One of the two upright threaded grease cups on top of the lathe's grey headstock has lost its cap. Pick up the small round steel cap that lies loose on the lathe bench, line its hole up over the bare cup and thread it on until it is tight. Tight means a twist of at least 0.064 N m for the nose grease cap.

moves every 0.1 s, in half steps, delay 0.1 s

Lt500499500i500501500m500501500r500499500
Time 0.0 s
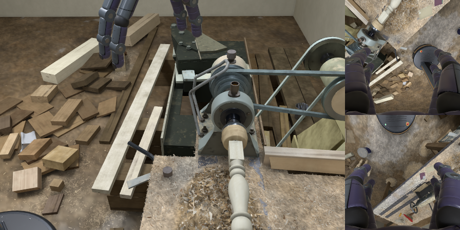C537 R406553305500600500577500564151t522413676i522587676m478587676r478413676e304504271 L492555383500600500423500436151t522588676i522412676m478412676r478588676e428509466

L497506501500490500500t500491500i500509500m500509500r500491500
L496516500500476500500t500488500i500512500m500512500r500488500
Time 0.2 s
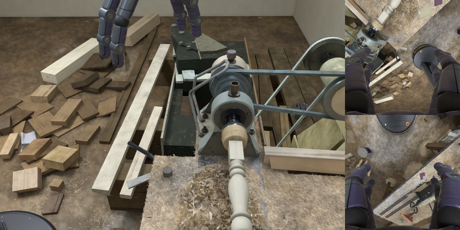C537 R406553304500600500577500564151t522413676i522587676m478587676r478413676e304504271 L491556383500600500424500436151t522586676i522413676m478413676r478586676e428509466

L493532502500456500500t500489500i500511500m500511500r500489500
L490546503500434500500t500493500i500511500m500511500r500489500
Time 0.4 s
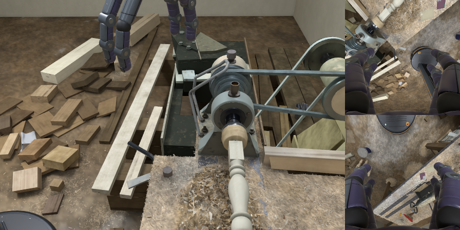C537 R406553305500600500577500564151t522413676i522587676m478587676r478413676e305504271 L491558383500600500432500427134t522577676i522423676m478423676r478577676e427510466

L491556501500418500500t500495500i500511500m500511500r500489500e488492508
L492562499500408500500t500495500i500511500m500511500r500489500e488482504
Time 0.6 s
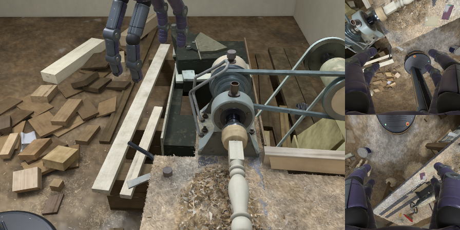C537 R406553305500600500577500564151t522413676i522587676m478587676r478413676e305504271 L490564383500600500455500411124t522572676i522429676m478429676r478571676e427511468

L494566500500402500500t500494500i500511500m500511500r500489500e490488503
L498568499500402500500t500493500i500511500m500511500r500489500
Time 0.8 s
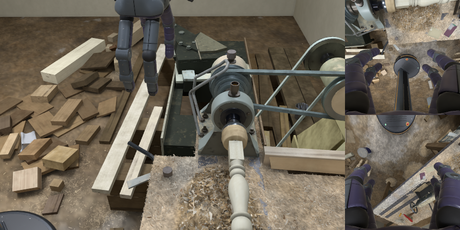C537 R406553305500600500577500564151t522413676i522587676m478587676r478413676e305504271 L489571383500600500489500401113t522569676i522436676m478436676r478564676e426509468

L503568499500402500500t500492500i500511500m500511500r500489500
L506570500498398499500t500491500i500512500m500512500r500488500
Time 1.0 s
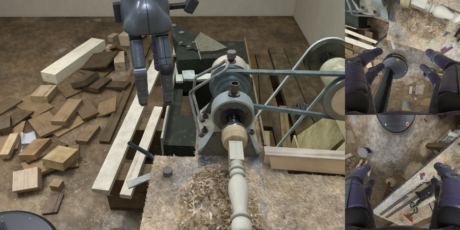C537 R406553305500600500577500564151t522413676i522587676m478587676r478413676e305505271 L489578383500600501527501404102t522564676i522443676m478443676r478557676e425508468

R498500499 L508572501498396499500t500491500i500512500m500512500r500488500
L510570502500398500500t500491500i500512500m500512500r500488500
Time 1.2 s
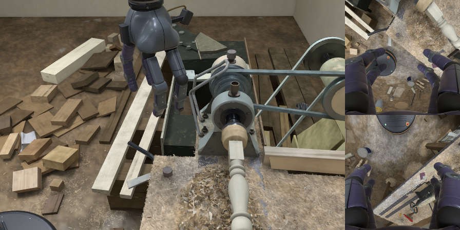C537 R406553305500600500577500564151t522413676i522587676m478587676r478413676e305505271 L490587383500600500562500421089t522558676i522450676m478450676r478550676e425507467

L513570505500398500500t500491500i500512500m500512500r500488500
L516570508501396498500t500490500i500510500m500510500r500490500
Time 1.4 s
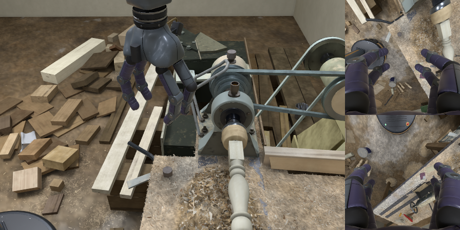C537 R406553305500600500577500564151t522413676i522587676m478587676r478413676e304505271 L491594384499600500587501450076t522553676i522458676m478458676r478542676e426506465

L516572513501396498500t500489500i500505500m500505500r500495500
L518572515498396499500t500488500i500504500m500504500r500496500
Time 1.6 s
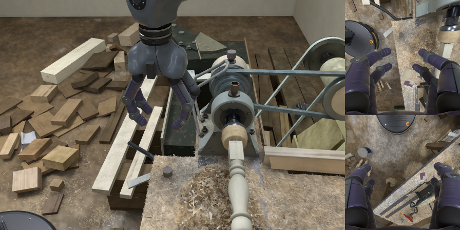C537 R406553304500600500577500564151t522413676i522587676m478587676r478413676e304505271 L493602385500600501599500488063t522546676i522464676m478464676r478536676e428506463

L516570519498398499500t500498499i500504499m500504499r500496499
L515570523501398498500t500490498i500518496m500518496r500482496
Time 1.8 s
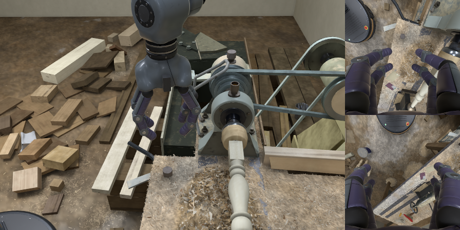C537 R406553304500600500577500564151t522413676i522587676m478587676r478413676e304505271 L495610387499600500596501527054t522539676i522465676m478465676r478535676e429506461

L514570525501396498500t500498500i500502500m500502500r500498500e511494476
L511572526499396497500t500488498i500511497m500511497r500489497e513496477
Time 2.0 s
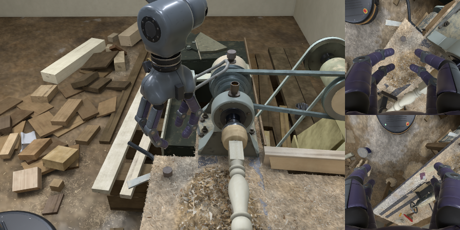C537 R406553305500600500577500564151t522413676i522587676m478587676r478413676e304505271 L497618389500600501579500562041t522535675i522474674m478475674r478526674e431506458

L509570527499400497500t500499501i500491502m500491502r500509502e512500479
L505566526500406500500
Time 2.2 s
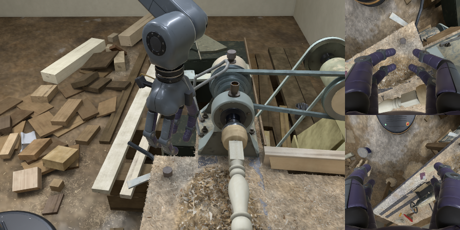C537 R406553304500600500577500564151t522413676i522587676m478587676r478413676e304504271 L498626392500600500549500587035t522531675i522476674m478476674r478524674e432506456

L501558524500416500500i500491502m500491502r500509502
L501546520499430497500
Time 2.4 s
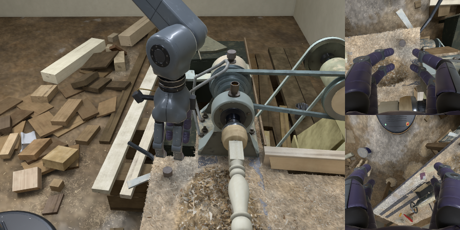C537 R406553304500600500577500564151t522413676i522587676m478587676r478413676e304505271 L499633395499600501516500599045t522533676i522468676m478468676r478532676e434506453

L499536514499448497500
L497524507500466500500
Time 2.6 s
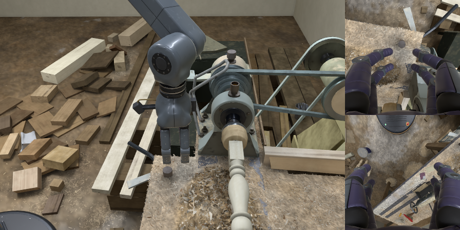C537 R406553304500600500577500564151t522413676i522587676m478587676r478413676e304505271 L499638397500600500492500600047t522533676i522467676m478467676r478533676e435506451

L499512504500480500500
L499504502
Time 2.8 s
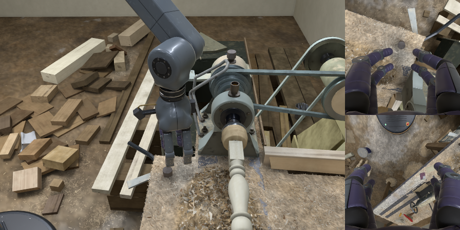C537 R406553304500600500577500564151t522413676i522587676m478587676r478413676e304505271 L499641397500600500481500598047t522533676i522467676m478467676r478533676e436507450

R500500500 L497502501500498500500
hold
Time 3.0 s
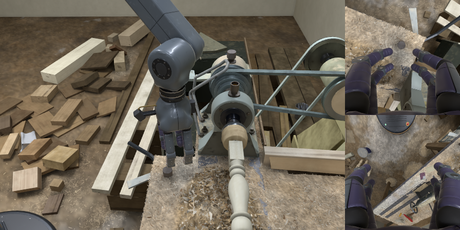C537 R406553304500600500577500564151t522413676i522587676m478587676r478413676e304505271 L498641398500600500479500598047t522533676i522467676m478467676r478533676e436507450

hold
hold
L499512497t500498499i500503499m500503499r500497499
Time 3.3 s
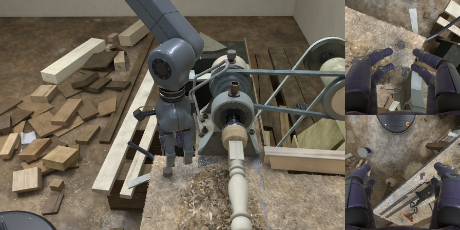C537 R406553305500600500577500564151t522413676i522587676m478587676r478413676e304505271 L498641398500600500478500598047t522533676i522467676m478467676r478533676e436507450

L498528495t500494498i500508498m500508498r500492498
L497544497t500498499i500503499m500503499r500497499
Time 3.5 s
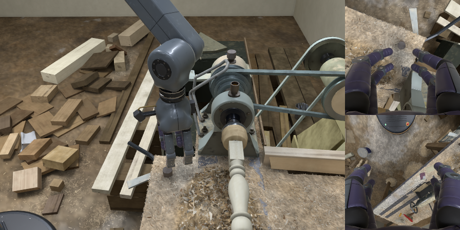C537 R406553305500600500577500564151t522413676i522587676m478587676r478413676e304505271 L498642398500600500478500598046t522533676i522467676m478467676r478533676e436507450

L499550497t500495499i500508498m500508498r500492498
L499546497t500501501i500498501m500498501r500502501
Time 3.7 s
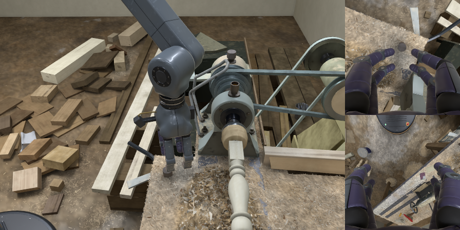C537 R406553304500600500577500564151t522413676i522587676m478587676r478413676e304505271 L498647397500600500478499598038t522529675i522472675m478472675r478528675e438510449

L499536497
L498526499
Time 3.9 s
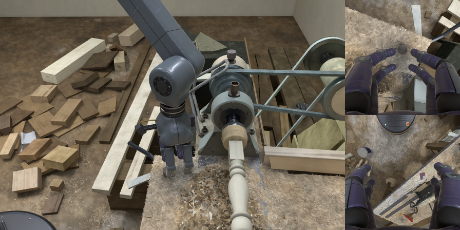C537 R406553304500600500577500564151t522413676i522587676m478587676r478413676e304505271 L498652397499600501478499598035t522528675i522474674m478474674r478526674e440513447

L500516500t500497501i500503501m500503501r500497501
L500506500498498499500t500489500i500511500m500511500r500489500
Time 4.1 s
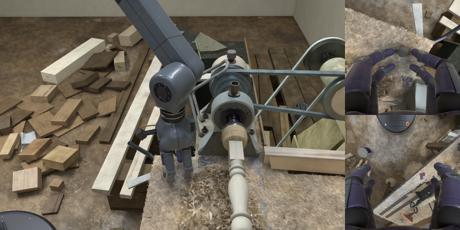C537 R406553304500600500577500564151t522413676i522587676m478587676r478413676e304505271 L498655397499600501478499598040t522530675i522471675m478471675r478529675e441515447

L499502502498496499500t500488500i500512500m500512500r500488500
L499500502500496500500t500488500i500512500m500512500r500488500
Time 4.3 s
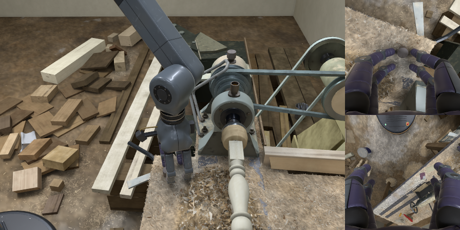C537 R406553304500600500577500564151t522413676i522587676m478587676r478413676e304505271 L498656397500600500478500598031t522525676i522474676m478474676r478526676e441516447

Lt500498499i500504499m500503499r500497499
Lt500495496i500510495m500506496r500494496
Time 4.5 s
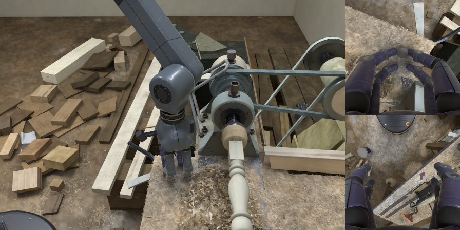C537 R406553305500600500577500564151t522413676i522587676m478587676r478413676e304505271 L498656397500600500476500597022t522520677i522479677m478482676r478518676e441516447

Lt500490495i500517492m500510494r500489494
Li500515494
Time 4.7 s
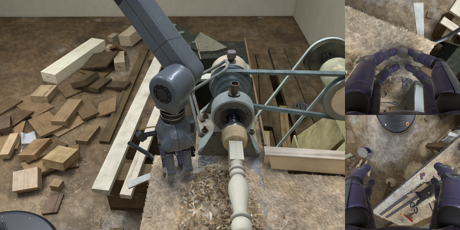C537 R406553304500600500577500564151t522413676i522587676m478587676r478413676e304505271 L498656397500600500476500597022t522521676i522479676m478485674r478515674e441516447

Lt500488496i500515495m500508498r500493498
L498498499m500504499
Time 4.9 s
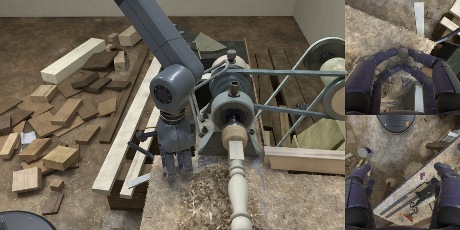C537 R406553304500600500577500564151t522413676i522587676m478587676r478413676e304505271 L498656397500600500476500597020t522520675i522480675m478491671r478508671e441516447

Li500516494
hold
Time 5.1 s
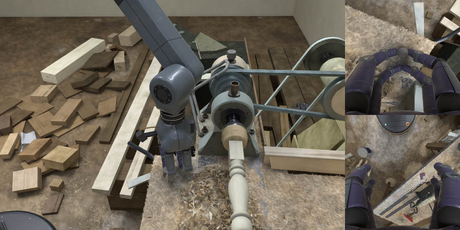C537 R406553305500600500577500564151t522413676i522587676m478587676r478413676e304505271 L498656397500600500476500597020t522520675i522480676m478492671r478508671e441516447

L498498499
hold
hold
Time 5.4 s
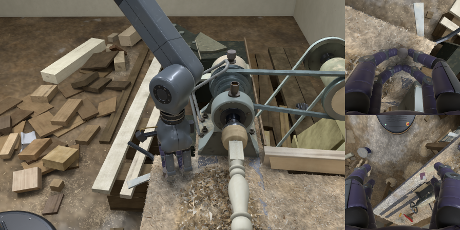C537 R406553304500600500577500564151t522413676i522587676m478587676r478413676e304505271 L498656397500600500476500597020t522520675i522480675m478492671r478508672e441516447

hold
L502482501t500488496i500517494m500505498r500495498
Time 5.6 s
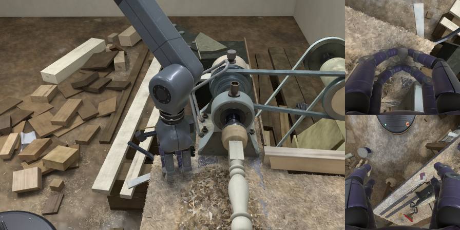C537 R406553305500600500577500564151t522413676i522587676m478587676r478413676e304505271 L498656397500600500476500597020t522520675i522480675m478492671r478508672e441516447

L504462501
L506436502
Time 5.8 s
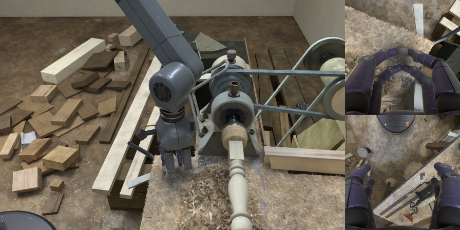C537 R406553304500600500577500564151t522413676i522587676m478587676r478413676e304505271 L498653397500600500476500597020t522520676i522480676m478492671r478508671e440515447

L505414504500496500500
L507394505500492500500
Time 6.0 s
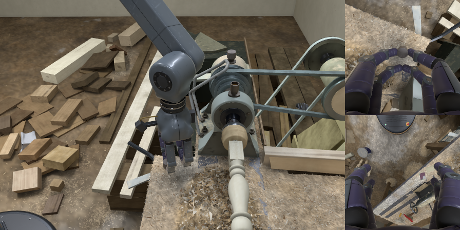C537 R406553304500600500577500564151t522413676i522587676m478587676r478413676e304505271 L499646397500600500476500597020t522519676i522480676m478492671r478508671e438511448

L510384508502488501500
L515382510502484501500
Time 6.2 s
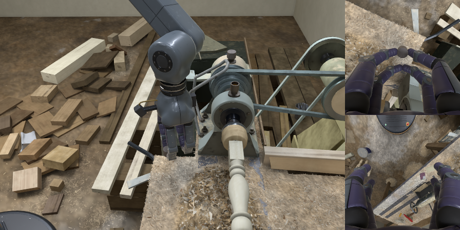C537 R406553304500600500577500564151t522413676i522587676m478587676r478413676e304505271 L500634398501600499472501596020t522519676i522480676m478492671r478508671e434504450

L520382514499482502500
L533388521499480502500
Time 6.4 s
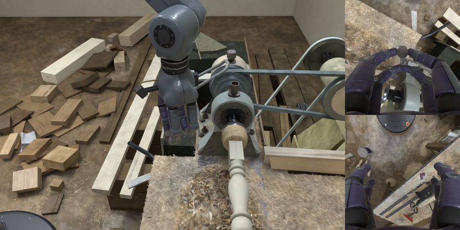C537 R406553304500600500577500564151t522413676i522587676m478587676r478413676e304505271 L502621399501600500466501594020t522519676i522480676m478492671r478508671e430498451

L547394529501476503500
L565406538502474501500
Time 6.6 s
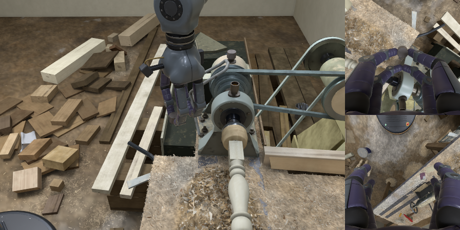C537 R406553305500600500577500564151t522413676i522587676m478587676r478413676e305505271 L506608402501600499459501591020t522519676i522480676m478492671r478508671e426493452

L578422543502476501500
L588444549502476501500
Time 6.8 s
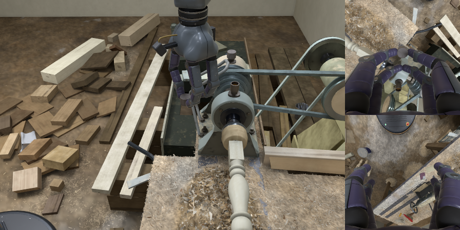C537 R406553305500600500577500564151t522413676i522587676m478587676r478413676e304505271 L513598406501600500450500587020t522519676i522480676m478492671r478508671e425492451

L595462554500476500500
L591480553500476500500
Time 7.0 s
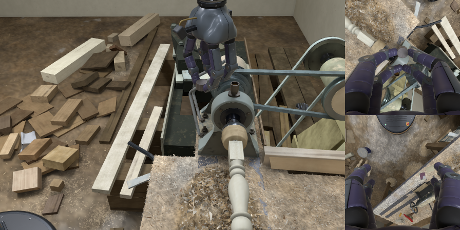C537 R406553304500600500577500564151t522413676i522587676m478587676r478413676e304505271 L523593412500600500442500582020t522519676i522480676m478492671r478508671e427493449

L583492547501478498500
L567500537501480498500
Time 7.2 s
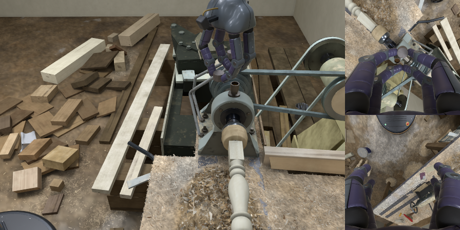C537 R406553305500600500577500564151t522413676i522587676m478587676r478413676e304505271 L533591417499600500435500576020t522519676i522480676m478492671r478508671e432498446

L553502529501484498500
L536502523501488498500
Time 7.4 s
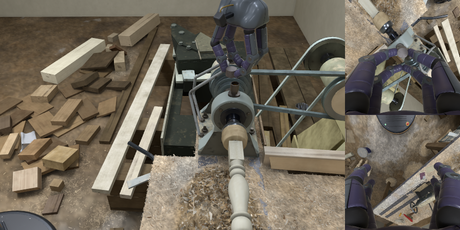C537 R406553305500600500577500564151t522413676i522587676m478587676r478413676e304505271 L540591421499600500430500571020t522519676i522480676m478492671r478508671e437504443

L523500513501490498500
L510500506
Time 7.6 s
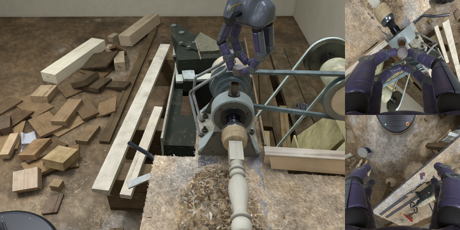C537 R406553304500600500577500564151t522413676i522587676m478587676r478413676e304505271 L543591423499600500427500568020t522519676i522480676m478492671r478508671e439508441

hold
L500500500501500498500
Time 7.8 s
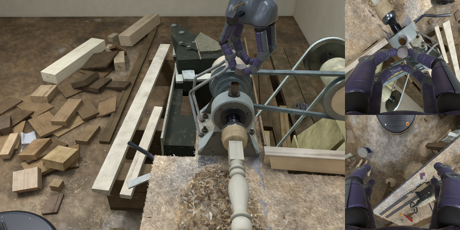C537 R406553305500600500577500564151t522413676i522587676m478587676r478413676e304505271 L544592424499600500426500567020t522519676i522480676m478492671r478508671e440509440

hold
hold
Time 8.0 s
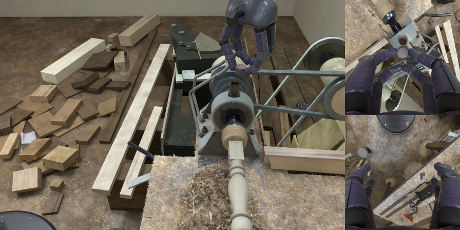C537 R406553305500600500577500564151t522413676i522587676m478587676r478413676e304505271 L544592424500600500426500567020t522519676i522480676m478492671r478508671e440509440

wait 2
L499500502
hold
L500500500
hold
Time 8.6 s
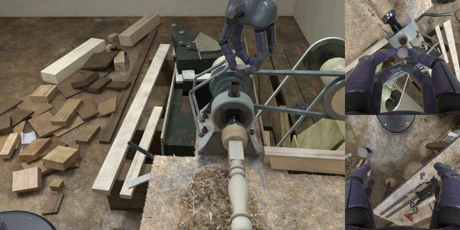C537 R406553305500600500577500564151t522413676i522587676m478587676r478413676e304505271 L544592424500600500426500567020t522519676i522480676m478492671r478508671e440509440

hold
Lt500487494i500519492m500506497r500494497
L497500497t500486494i500521492m500507497r500493497
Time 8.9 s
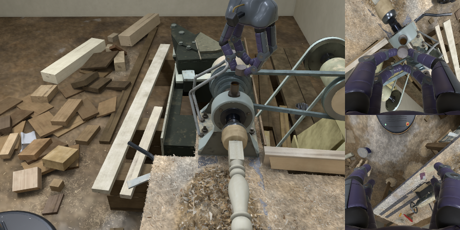C537 R406553304500600500577500564151t522413676i522587676m478587676r478413676e304505271 L544592424500600500426500567020t522519676i522480676m478492671r478508671e440509440

L494502493
L492504493
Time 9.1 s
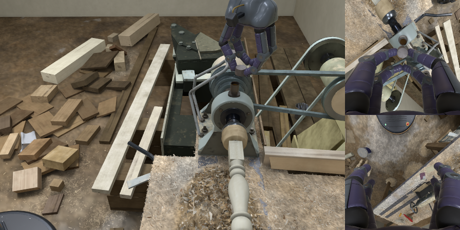C537 R406553305500600500577500564151t522413676i522587676m478587676r478413676e304505271 L544592423500600500426500567020t522519675i522480676m478492671r478507671e440509440

L492504493
L492504493
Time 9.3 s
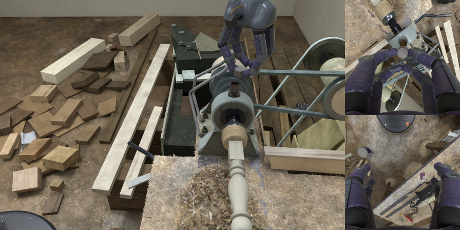C537 R406553304500600500577500564151t522413676i522587676m478587676r478413676e304505271 L543593423500600500426500567020t522519675i522480676m478492671r478507671e440508440

L492504493
L492504493
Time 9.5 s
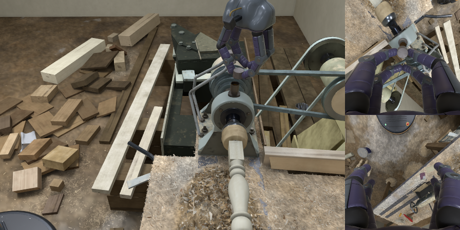C537 R406553304500600500577500564151t522413676i522587676m478587676r478413676e304505271 L543593422500600500426500567020t522519675i522480676m478492671r478507671e439507441

L494504493
L494506493
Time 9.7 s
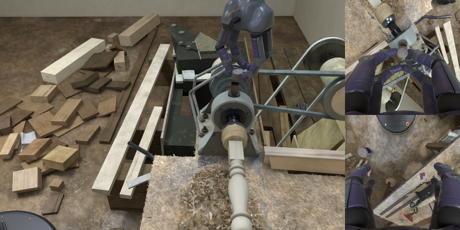C537 R406553305500600500577500564151t522413676i522587676m478587676r478413676e304505271 L542594421500600500426500567020t522519675i522480676m478492671r478507671e439507441

L494506493
L497508497
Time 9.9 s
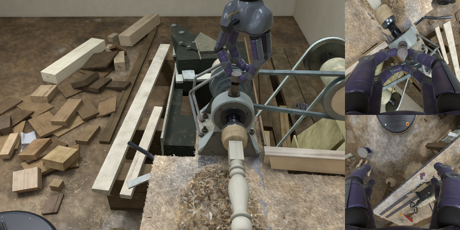C537 R406553304500600500577500564151t522413676i522587676m478587676r478413676e304505271 L541595420500600500426500567020t522519675i522480676m478492671r478507671e439507441

L498508499
L497508501
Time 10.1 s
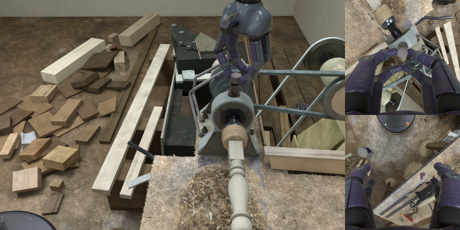C537 R406553304500600500577500564151t522413676i522587676m478587676r478413676e304505271 L541596420500600500426500567020t522519675i522480676m478492671r478507671e439507441

L500506500
L500506500
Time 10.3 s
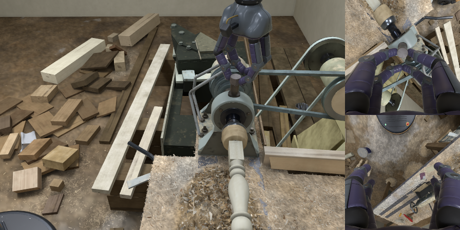C537 R406553305500600500577500564151t522413676i522587676m478587676r478413676e304505271 L541597420500600500426500567020t522519675i522480676m478492671r478507671e439507441

L500506500
L498508499
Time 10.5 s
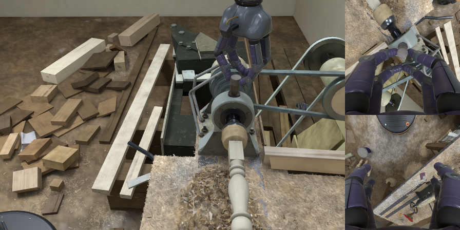C537 R406553305500600500577500564151t522413676i522587676m478587676r478413676e304505271 L541597420500600500426500567020t522519675i522480676m478492671r478507671e439507441

L498512499
L500514500
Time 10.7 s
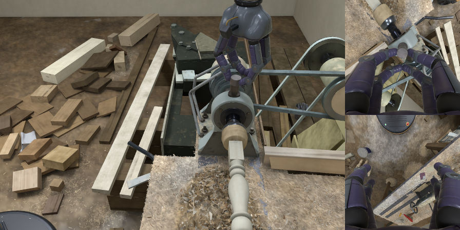C537 R406553304500600500577500564151t522413676i522587676m478587676r478413676e304505271 L541597420500600500426500567020t522519675i522480676m478492671r478507671e439507441

L500500500
hold
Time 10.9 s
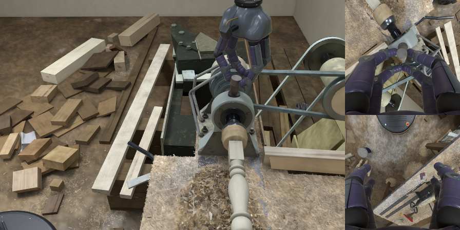C537 R406553305500600500577500564151t522413676i522587676m478587676r478413676e304505271 L541598420500600500426500567020t522518675i522479676m478492671r478507671e439508441

hold
hold
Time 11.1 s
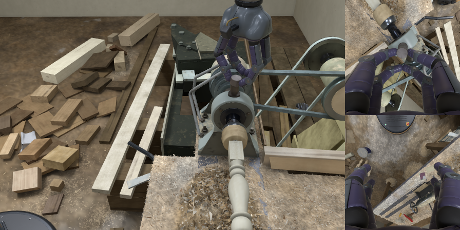C537 R406553304500600500577500564151t522413676i522587676m478587676r478413676e304505271 L541597420500600500426500567020t522519675i522479676m478492671r478507671e439507441

hold
hold
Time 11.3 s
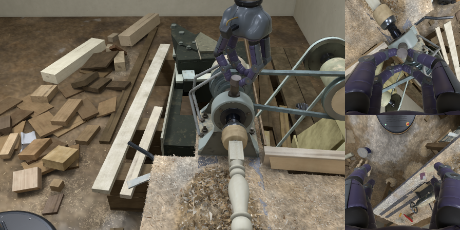C537 R406553304500600500577500564151t522413676i522587676m478587676r478413676e304505271 L541597420500600500426500567020t522519675i522479676m478492671r478507671e439507441

hold
hold
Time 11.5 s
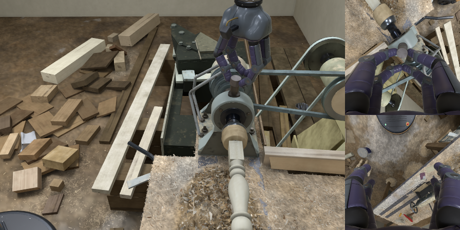C537 R406553304500600500577500564151t522413676i522587676m478587676r478413676e304505271 L541598420500600500426500567020t522519675i522480676m478492671r478507671e439507441

L497498501
L497500501
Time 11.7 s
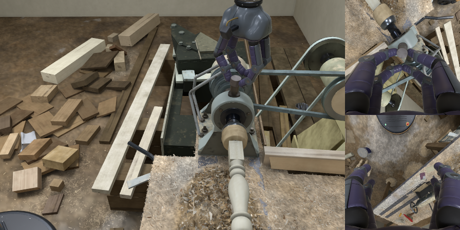C537 R406553304500600500577500564151t522413676i522587676m478587676r478413676e304505271 L541598420500600500426500567020t522519675i522479676m478492671r478507671e439507441

L499506502
L499508502
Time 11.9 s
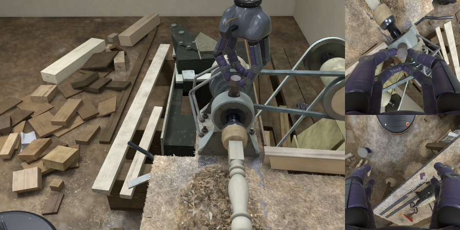C537 R406553304500600500577500564151t522413676i522587676m478587676r478413676e304505271 L541598420500600500426500567020t522519675i522479676m478492671r478507671e439507441

L498508499
L498508499
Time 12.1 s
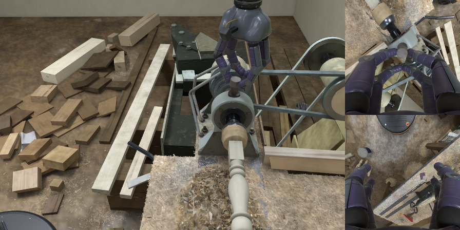C537 R406553304500600500577500564151t522413676i522587676m478587676r478413676e304505271 L541599420500600500426500567020t522519675i522479676m478492671r478507671e439508441

L500508500
L499508502
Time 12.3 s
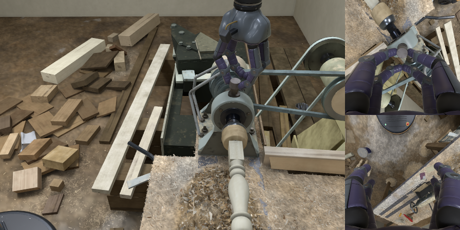C537 R406553305500600500577500564151t522413676i522587676m478587676r478413676e304505271 L541600420500600500426500567020t522519675i522479676m478492671r478507671e439508441

L498508499
Li500522491m500507497r500493497
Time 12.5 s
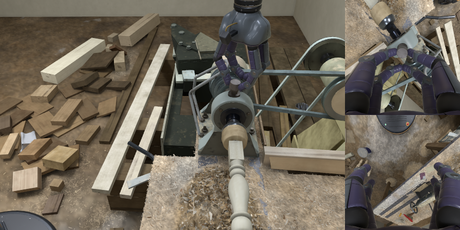C537 R406553304500600500577500564151t522413676i522587676m478587676r478413676e304505271 L541601420500600500426500567020t522519675i522480676m478492671r478507671e440508441

hold
hold
L503502499500524500500i500522491m500508496r500492496
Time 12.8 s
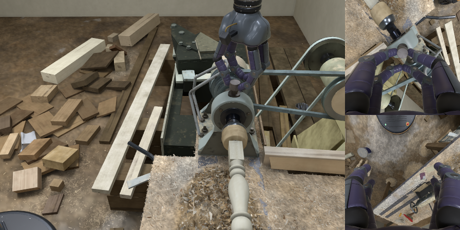C537 R406553305500600500577500564151t522413676i522587676m478587676r478413676e304505271 L541601420500600500426500567020t522519675i522480675m478492671r478507671e440508442

L507502494500552500500m500509496
L509502488502578501500i500523491
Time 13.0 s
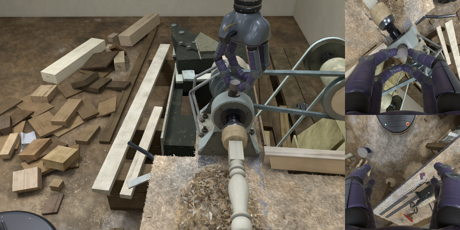C537 R406553304500600500577500564151t522413676i522587676m478587676r478413676e304505271 L541601420500600499431501572020t522519675i522480675m478492671r478507671e440509442

L508502486502596501500t500486494
L505502483500606500500
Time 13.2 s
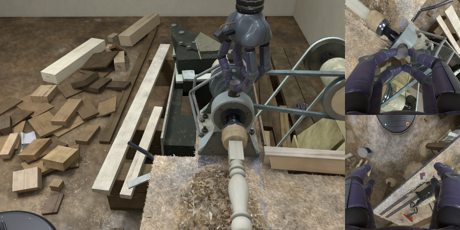C537 R406553304500600500577500564151t522413676i522587676m478587676r478413676e304505271 L542601419500600500453500588020t522519675i522480675m478493671r478507671e441511441

L501502481500608500500
L496502481501608498500
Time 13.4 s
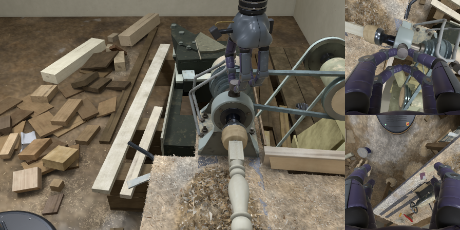C537 R406553304500600500577500564151t522413676i522587676m478587676r478413676e304505271 L543601417500600500491500600020t522519675i522480675m478493671r478507671e442513441

L494502483501608498500
L491502486500608500500
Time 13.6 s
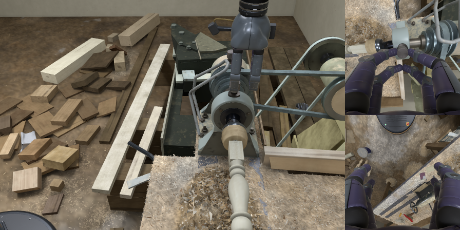C537 R406553304500600500577500564151t522413676i522587676m478587676r478413676e304505271 L543601414500600500532500595020t522519675i522480675m478493671r478507671e442513442

L487502489500606500500
L487502490500606500500
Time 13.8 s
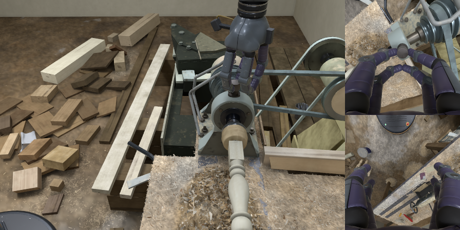C537 R406553304500600500577500564151t522413676i522587676m478587676r478413676e304505271 L541601413500600500567500574020t522519675i522480675m478493671r478507671e442514443

L483502493500608500500
L482502497501608498500
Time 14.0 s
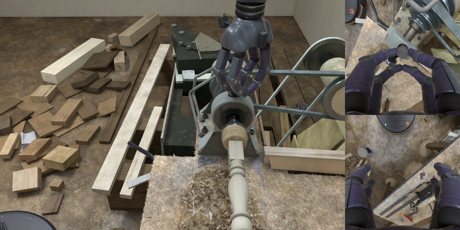C537 R406553304500600500577500564151t522413676i522587676m478587676r478413676e304505271 L540601411500600500590500543020t522519675i522480675m478493671r478507671e441514444

L482502502501608498500
L483502506500608500500
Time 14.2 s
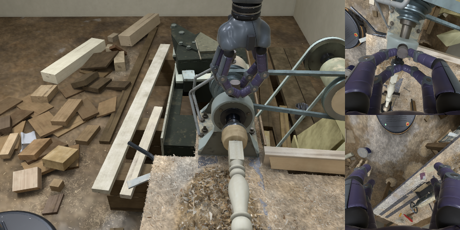C537 R406553304500600500577500564151t522413676i522587676m478587676r478413676e304505271 L538601411500600500600500503020t522519675i522480675m478493671r478507671e440514447

L484502509499608502500
L487502512500606500500
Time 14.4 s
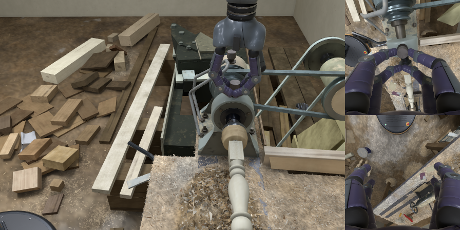C537 R406553304500600500577500564151t522413676i522587676m478587676r478413676e304505271 L536601411500600500593500463020t522519675i522480675m478493671r478507671e439515451

L488500515500602500500
L492500516500602500500
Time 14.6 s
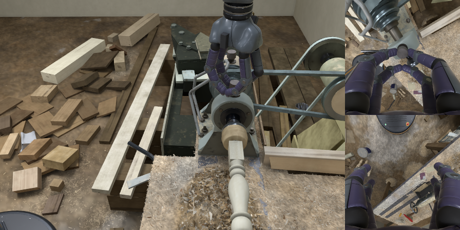C537 R406553304500600500577500564151t522413676i522587676m478587676r478413676e304505271 L534601412500600500571500430020t522519675i522480675m478493671r478507671e438516454

L495502517500602500500e495530528
L497500518500600500500
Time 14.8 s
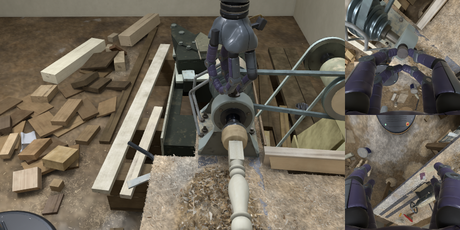C537 R406553304500600500577500564151t522413676i522587676m478587676r478413676e304505271 L533601414500600500539500408020t522519675i522480675m478493671r478507671e437518457

L502500518499600502500
L504502517499598502500
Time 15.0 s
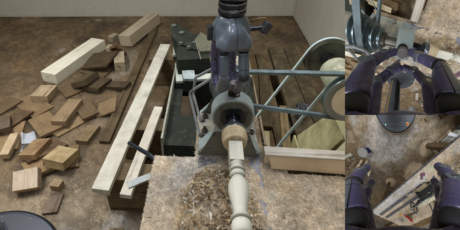C537 R406553304500600500577500564151t522413676i522587676m478587676r478413676e304505271 L532601416501600500502500400020t522520675i522481675m478493671r478507671e436522460

L507502516500594500500
L509500514500592500500
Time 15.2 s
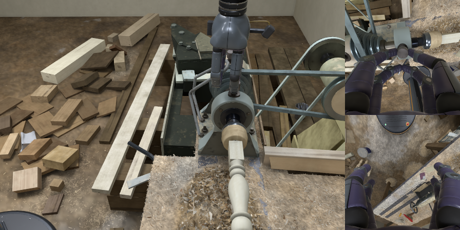C537 R406553305500600500577500564151t522413676i522587676m478587676r478413676e304505271 L532601418500600500466500406020t522520675i522481675m478493671r478507671e436523461

L510500513500594500500e504518501
L512502509500590500500t500489496i500516494m500506497r500494497e505532504
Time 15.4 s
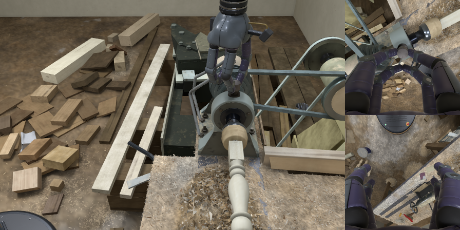C537 R406553305500600500577500564151t522413676i522587676m478587676r478413676e304505271 L533601420500600500436500424020t522520675i522481675m478493671r478507671e437525461

L510500506500572500500t500497499i500505499m500502499r500498499e507522498
L507500503500544500500t500501500i500499500m500499500r500501500e503510497
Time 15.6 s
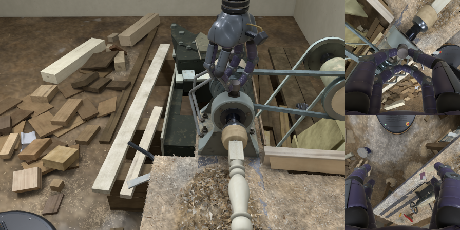C537 R406553305500600500577500564151t522413676i522587676m478587676r478413676e304505271 L535601421500600500413500450020t522520675i522480675m478493671r478507671e437528462

L499500497500500500500t500502500i500498500m500498500r500502500e500502500
L493500495500458500500t500503500i500497500m500497500r500503500e499500504
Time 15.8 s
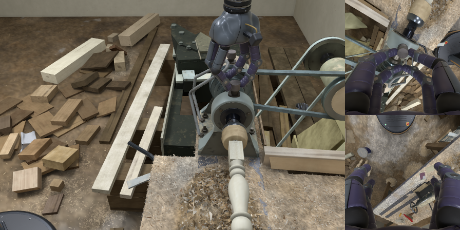C537 R406553305500600500577500564151t522413676i522587676m478587676r478413676e304505271 L536601421500600500406500467022t522521676i522479676m478492671r478508671e438529462

L490498494500428500500t500504500i500496500m500494501r500506501e495496507
L487500490500412500500t500506500i500494500m500487503r500513503e496476500
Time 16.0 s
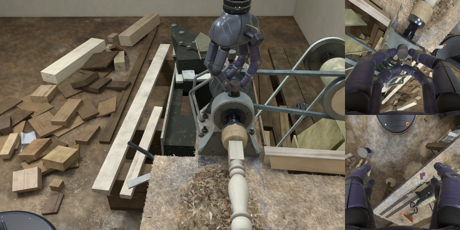C537 R406553304500600500577500564151t522413676i522587676m478587676r478413676e304505271 L535601421500600500411500454025t522523676i522478676m478490671r478510671e437529462

L488498487500408500500t500503500i500496500m500487503r500513503e496466494
L491498486500406500500m500489503r500511503
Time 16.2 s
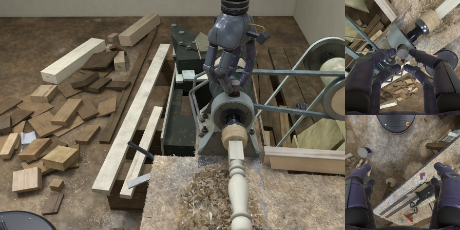C537 R406553305500600500577500564151t522413676i522587676m478587676r478413676e304505271 L534601420500600500431500427032t522526676i522475676m478485672r478515673e437527462

L494498483500406500500m500493502
L496498481500404500500r500504501
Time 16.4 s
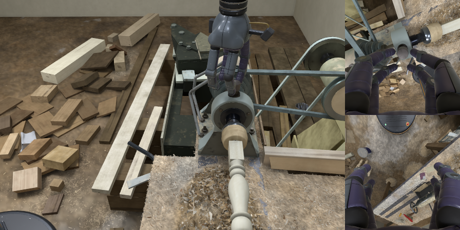C537 R406553305500600500577500564151t522413676i522587676m478587676r478413676e305505271 L533601418500600500461500408035t522527676i522473676m478477674r478523675e436524462

L500500483500402500500
L502502484500402500500
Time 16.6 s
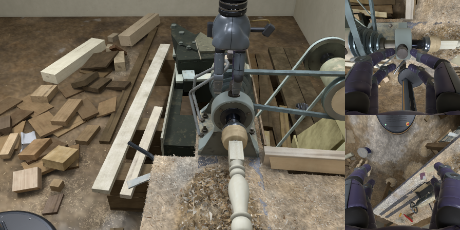C537 R406553304500600500577500564151t522413676i522587676m478587676r478413676e304505271 L532601416500600500496500400035t522527676i522473676m478474676r478526675e437522460

L507498483500402500500
L508498484500402500500t500501500
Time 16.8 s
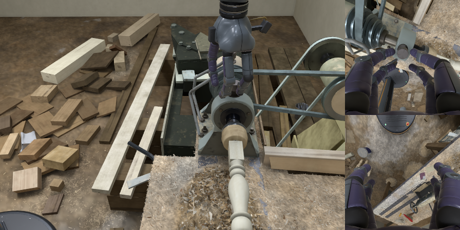C537 R406553305500600500577500564151t522413676i522587676m478587676r478413676e305505271 L533601415500600500533500406035t522527676i522473676m478473676r478527676e437520458

L512498485498400499500
L515500489498396499500
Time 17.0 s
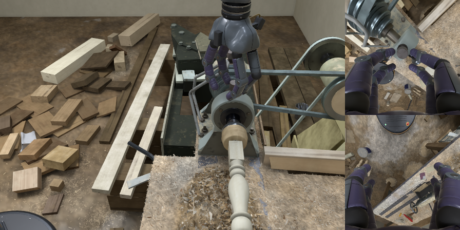C537 R406553305500600500577500564151t522413676i522587676m478587676r478413676e304505271 L534601413500600501565501424035t522527676i522473676m478473676r478527676e438519455

L517500494500394500500
L520498497500392500500m500499500
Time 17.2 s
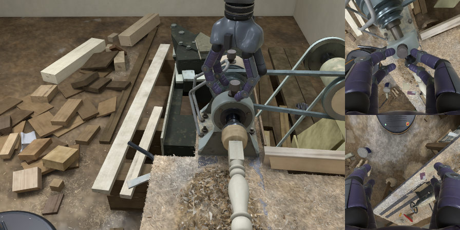C537 R406553304500600500577500564151t522413676i522587676m478587676r478413676e304505271 L535601411500600500589500455036t522528676i522473676m478473676r478527676e439517453

L520498499501392498500
L518498503501394498500
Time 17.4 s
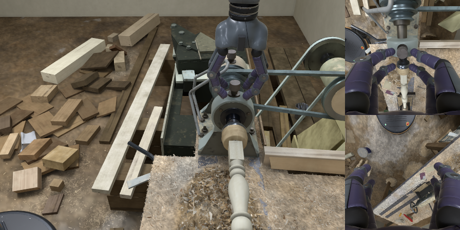C537 R406553305500600500577500564151t522413676i522587676m478587676r478413676e304505271 L537601411500600500600500495036t522528676i522473676m478473676r478527676e440516449

L516500508500394500500
L515500512500392500500
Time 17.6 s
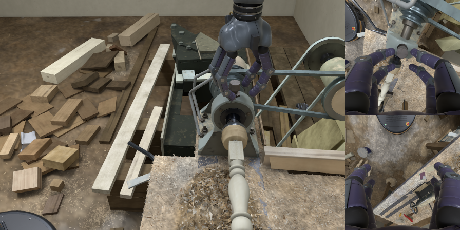C537 R406553304500600500577500564151t522413676i522587676m478587676r478413676e304505271 L540601411500600500594500535036t522528676i522473676m478472676r478527676e441515446

L514500514500392500500
L511498517501394498500
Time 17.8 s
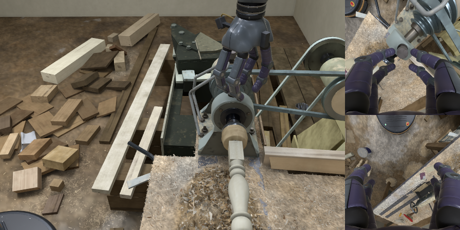C537 R406553304500600500577500564151t522413676i522587676m478587676r478413676e304505271 L541601412500600500572500569036t522528676i522473676m478472676r478527676e442515444

L506498517501394498500
L501498520500394500500
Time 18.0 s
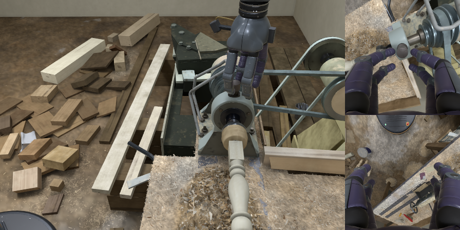C537 R406553304500600500577500564151t522413676i522587676m478587676r478413676e304505271 L543601414500600500539500592036t522528676i522473676m478472676r478527676e442515442

L499498519500396500500
L497498518500398500500
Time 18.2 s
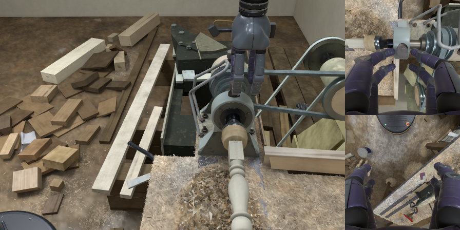C537 R406553304500600500577500564151t522413676i522587676m478587676r478413676e304505271 L543601416500600500499500600036t522528676i522473676m478472676r478527676e442514442

L493500517500402500500t500497500i500503500m500503500r500498500
L490500513500420500500t500489500i500511500m500511500r500489500
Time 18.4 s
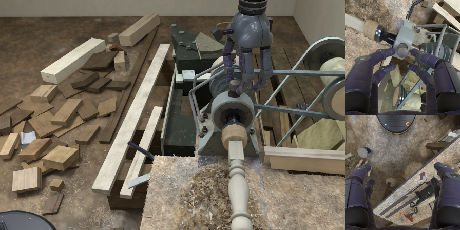C537 R406553305500600500577500564151t522413676i522587676m478587676r478413676e304505271 L543601418500600500461500592036t522528676i522473676m478472676r478527676e441513442

L490498509500442500500t500489500i500511500m500511500e491490512
L494498504500468500500i500507500m500507500r500493500
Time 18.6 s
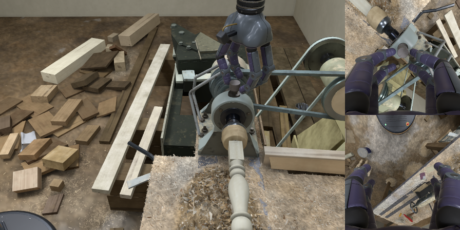C537 R406553304500600500577500564151t522413676i522587676m478587676r478413676e304505271 L542601420500600500434500575028t522524676i522476676m478476676r478524676e440511442

Lt500498498i500505497m500503498r500498498
Lt500492496i500514494m500509495r500491495
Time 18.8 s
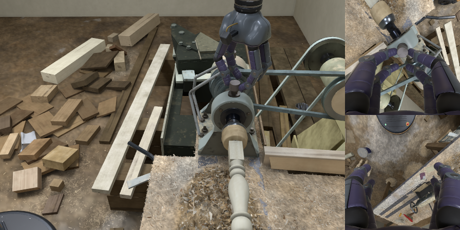C537 R406553305500600500577500564151t522413676i522587676m478587676r478413676e304504271 L541601421500600500424500565022t522520677i522479677m478482676r478517676e440510444

Lt500486493i500522490m500516492r500484492
Li500520492
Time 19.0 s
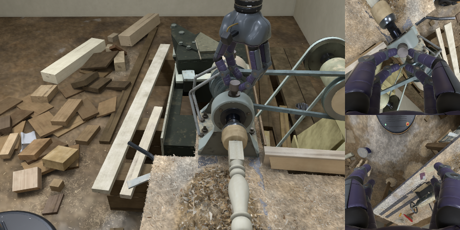C537 R406553305500600500577500564151t522413676i522587676m478587676r478413676e304504271 L541601420500600500424500565022t522521676i522480675m478485674r478515673e440511444

L498498499t500484494i500522491m500510496r500490496
L501498498500512500500
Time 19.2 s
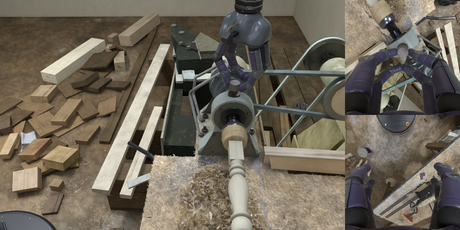C537 R406553304500600500577500564151t522413676i522587676m478587676r478413676e304504271 L541601421500600500424500565020t522520675i522480675m478492670r478508670e440511443

L504498495500536500500
L506498490500562500500
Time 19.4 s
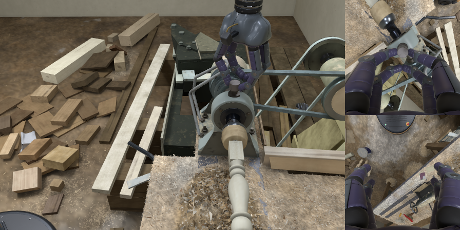C537 R406553305500600500577500564151t522413676i522587676m478587676r478413676e304504271 L541601420500600500427500568020t522520675i522480675m478493671r478507670e440511443

L506498485500586500500
L505498483500598500500
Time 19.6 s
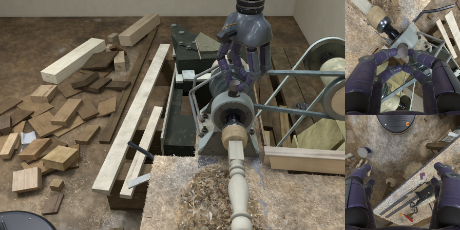C537 R406553304500600500577500564151t522413676i522587676m478587676r478413676e304504271 L542601419500600500444500583020t522520675i522480675m478493671r478507670e441512443

L501498481500602500500
L497498480500602500500
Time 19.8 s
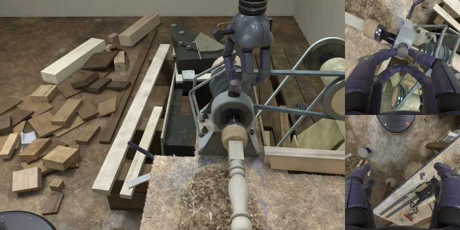C537 R406553304500600500577500564151t522413676i522587676m478587676r478413676e304504271 L543601417500600500478500597020t522520675i522480675m478493671r478507670e442514442

L495498481500604500500
L489498483500606500500
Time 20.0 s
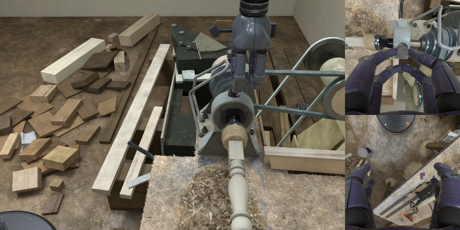C537 R406553304500600500577500564151t522413676i522587676m478587676r478413676e304504271 L543601415500600500516500599020t522520675i522480675m478493671r478507670e442515442

L487498484500608500500
L484500487500608500500
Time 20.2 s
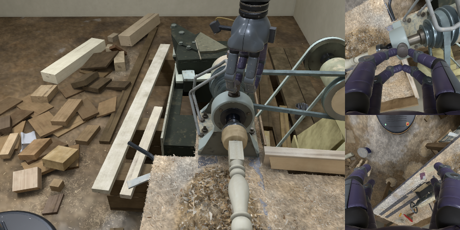C537 R406553304500600500577500564151t522413676i522587676m478587676r478413676e304504271 L542601413500600500554500584020t522519675i522480675m478493671r478507670e442515443

L481500493500608500500
L480498496499608502500
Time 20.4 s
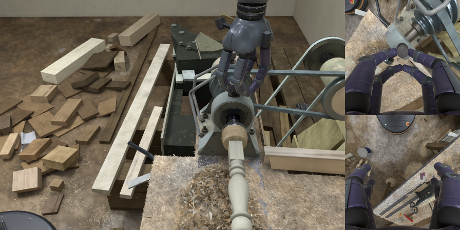C537 R406553304500600500577500564151t522413676i522587676m478587676r478413676e304504271 L541601411500600500583500556020t522519675i522480675m478493671r478507670e441515445

L478498500499606502500
L480500503500606500500
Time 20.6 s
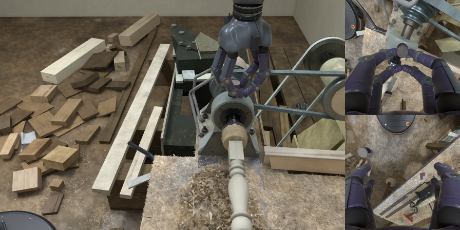C537 R406553304500600500577500564151t522413676i522587676m478587676r478413676e304504271 L539601410500600500598500518020t522519675i522480675m478493671r478507670e441516447

L480500507500606500500
L482498512500604500500e491522535
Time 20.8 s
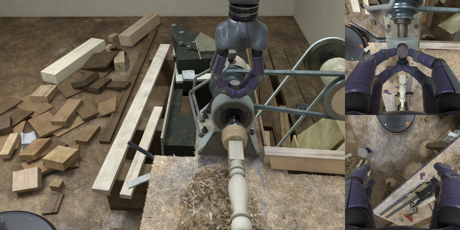C537 R406553304500600500577500564151t522413676i522587676m478587676r478413676e304504271 L536601410500600500598500478020t522519675i522480675m478493671r478507670e440516451

L485500516500602500500e493530536
L489500517500602500500e492542538
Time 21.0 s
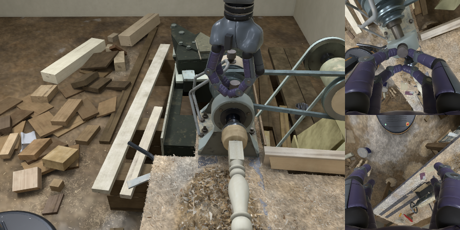C537 R406553304500600500577500564151t522413676i522587676m478587676r478413676e304505271 L534601411500600500581500442020t522520675i522480675m478493671r478507670e438518455

L493498519500600500500e495540530
L495500519500590500500
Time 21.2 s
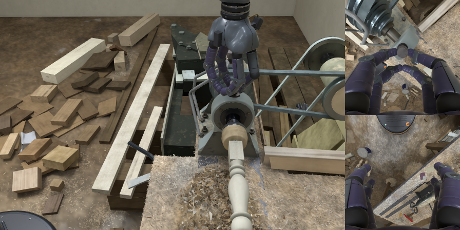C537 R406553304500600500577500564151t522413676i522587676m478587676r478413676e304505271 L533601413500600500553500415020t522519675i522480675m478493671r478507670e438523459

L498500516502576501500
L501500513503558499500
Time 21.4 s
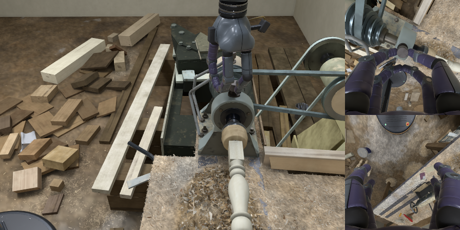C537 R406553305500600500577500564151t522413676i522587676m478587676r478413676e304505271 L532601415500600499521499402020t522520675i522480675m478493671r478507670e437526462

L503500510501544498500
L503500508500538500500
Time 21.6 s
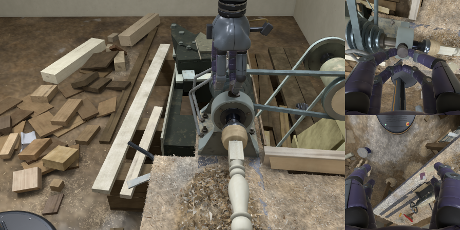C537 R406553304500600500577500564151t522413676i522587676m478587676r478413676e304505271 L532601416500600500498500400020t522520675i522480675m478493671r478507670e437527462

L503500508500538500500
L503498508500538500500
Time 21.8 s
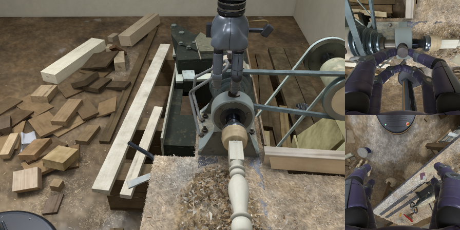C537 R406553305500600500577500564151t522413676i522587676m478587676r478413676e304505271 L532601417500600500483500401020t522520675i522480675m478493671r478507670e436528463

L503498508500538500500
L503500508500540500500t500488496i499518494m500505499r500496499
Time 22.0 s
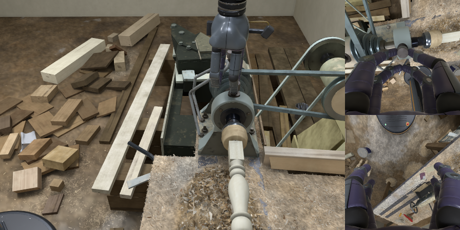C537 R406553305500600500577500564151t522413676i522587676m478587676r478413676e304505271 L532601418500600500469500405020t522520675i522480675m478493671r478507670e436528463

L503498508500540500500t500492498i499511497m500498502r500502502
L503500508500538500500t500493498i499510497m500497502r500503502
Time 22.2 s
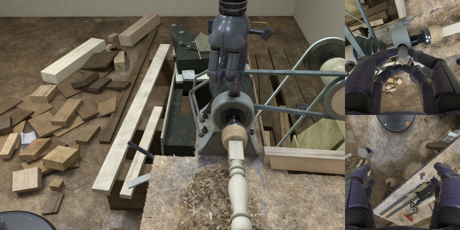C537 R406553304500600500577500564151t522413676i522587676m478587676r478413676e304505271 L533601419500600500455500411020t522520676i522480675m478492671r478508671e436528463

L504500506500534500500t499492497i499511496m500499500r500501500
L501500503500520500500t499492497i499510497m500499500r500501500
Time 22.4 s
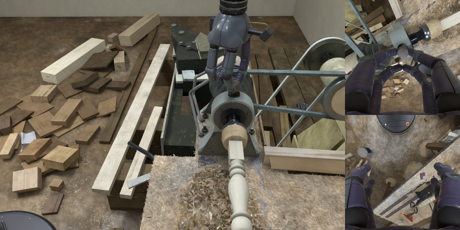C537 R406553304500600500577500564151t522413676i522587676m478587676r478413676e304505271 L533601419500600500442500418021t523520676i522480676m478491672r478509672e437529463

Li499510497
Lt499490496i499513495m500502499r500498499
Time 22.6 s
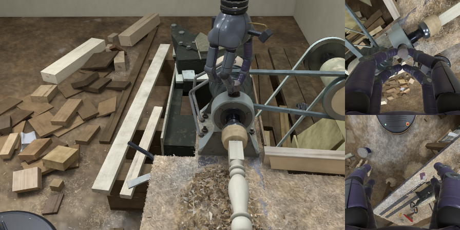C537 R406553304500600500577500564151t522413676i522587676m478587676r478413676e304505271 L534601420500600500435500424021t523520676i522480676m478491672r478510672e437529463

Lt499489495i499515494m500504498r500496498
Lt500492497i500511496m500503499r500497499
L497500501500502500500t500498499i500502499m500499500r500501500
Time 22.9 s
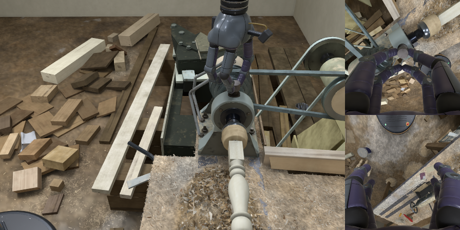C537 R406553304500600500577500564151t522413676i522587676m478587676r478413676e304505271 L534601420500600500435500424020t523520676i522480676m478492672r478509671e437529463

L497500501500504500500t500501500i500499500m500497501r500503501
Lt500503500i500498500m500496501r500504501
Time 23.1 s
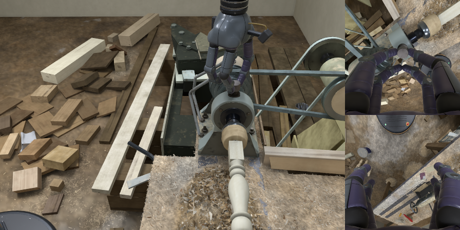C537 R406553304500600500577500564151t522413676i522587676m478587676r478413676e304505271 L533601420500600500434500424022t523521676i522479676m478491672r478509672e437529463

L500494500t500504500i500497500m500495500r500505500
L498480499t500505500i500495500m500492501r500508501
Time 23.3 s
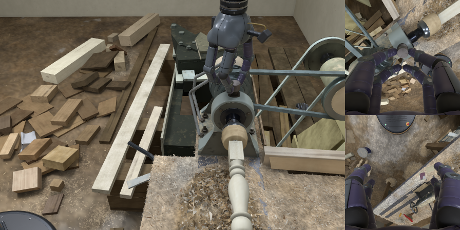C537 R406553305500600500577500564151t522413676i522587676m478587676r478413676e304505271 L533601420500600500434500425026t523523676i522478676m478489672r478512672e437529463

L494460500t499512500i500487500m500482502r500518502
L487438499t499519500i500480500m500474503r500526503
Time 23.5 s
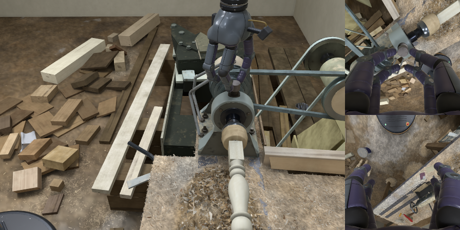C537 R406553305500600500577500564151t522413676i522587676m478587676r478413676e304505271 L533598420500600500434500425032t523526676i522475676m478484673r478517673e436528463

L479426498t500518500i500481500m500474503r500526503
L468432498t500511500m500482502r500518502e482468514
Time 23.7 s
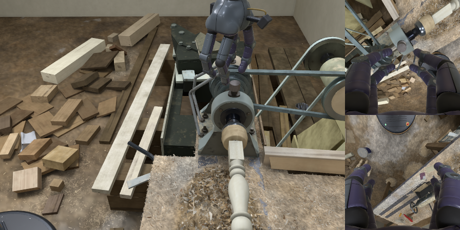C537 R406553304500600500577500564151t522413676i522587676m478587676r478413676e304505271 L532591420500600499434500425058t522540676i522462676m478467675r478533675e435527464

L462444498i500494500e475454516
L460448499502500501500m500496500r500504500e470450516
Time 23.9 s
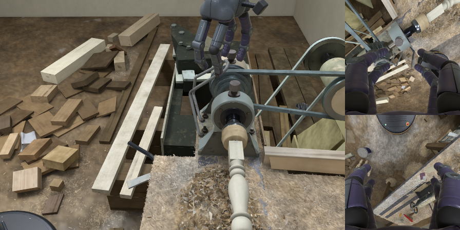C537 R406553304500600500577500564151t522413676i522587676m478587676r478413676e304505271 L528584420500600500434500425072t522546676i522455676m478456676r478544676e433524466

L447452499e460442521
L432458499e450444528
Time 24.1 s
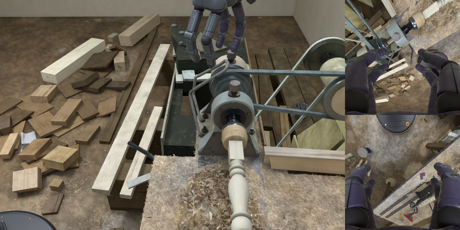C537 R406553304500600500577500564151t522413676i522587676m478587676r478413676e304505271 L523579419501600500434501425074t522547676i522453676m478454676r478546676e430518468

L434466500
L446474501
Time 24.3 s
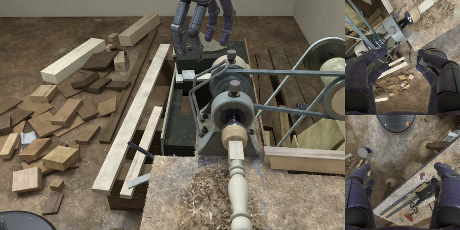C537 R406553304500600500577500564151t522413676i522587676m478587676r478413676e305505271 L516574419501600500434501425074t522547676i522453676m478453676r478547676e424512471

L464484499
L477492498
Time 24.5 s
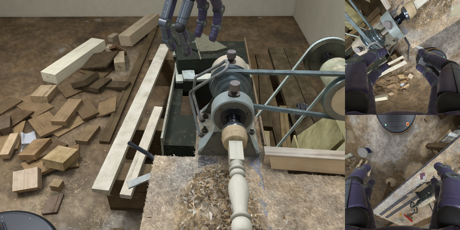C537 R406553305500600500577500564151t522413676i522587676m478587676r478413676e305505271 L510572420501600500434501425074t522547676i522453676m478453676r478547676e420509474

L490498498
hold
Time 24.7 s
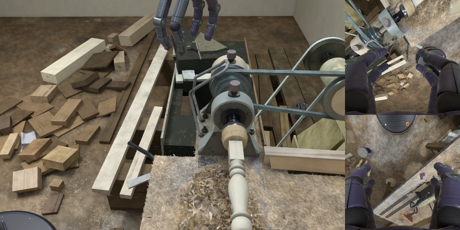C537 R406553305500600500577500564151t522413676i522587676m478587676r478413676e304505271 L508571419501600500434501425074t522547676i522453676m478453676r478547676e418508475

L498498499
hold
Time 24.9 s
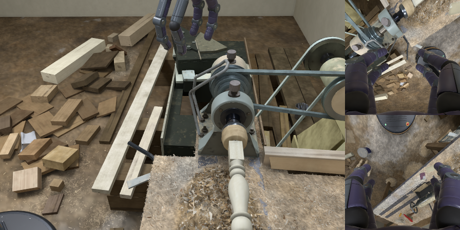C537 R406553304500600500577500564151t522413676i522587676m478587676r478413676e304505271 L508571419500600500434500425074t522547676i522453676m478453676r478547676e418508475

hold
hold
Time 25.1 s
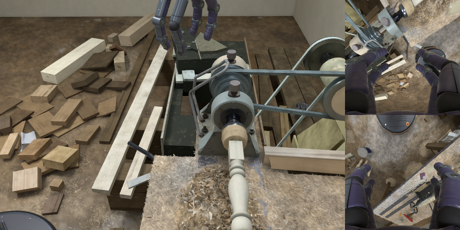C537 R406553305500600500577500564151t522413676i522587676m478587676r478413676e304505271 L508571419500600500434500425074t522547676i522453676m478453676r478547676e418508475

hold
hold
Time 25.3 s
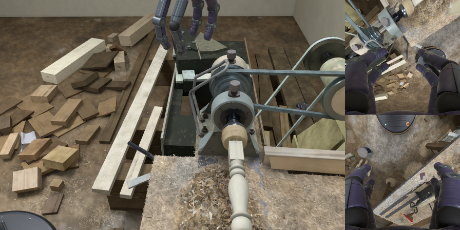C537 R406553304500600500577500564151t522413676i522587676m478587676r478413676e304505271 L508571419500600500434500425074t522547676i522453676m478453676r478547676e418508475

hold
hold
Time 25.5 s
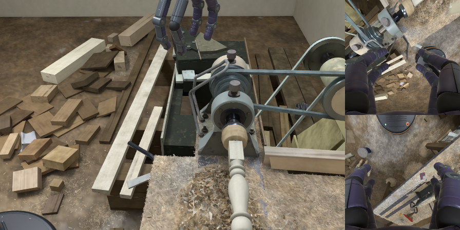C537 R406553304500600500577500564151t522413676i522587676m478587676r478413676e304505271 L508571419500600500434500425074t522547676i522453676m478453676r478547676e418508475

done
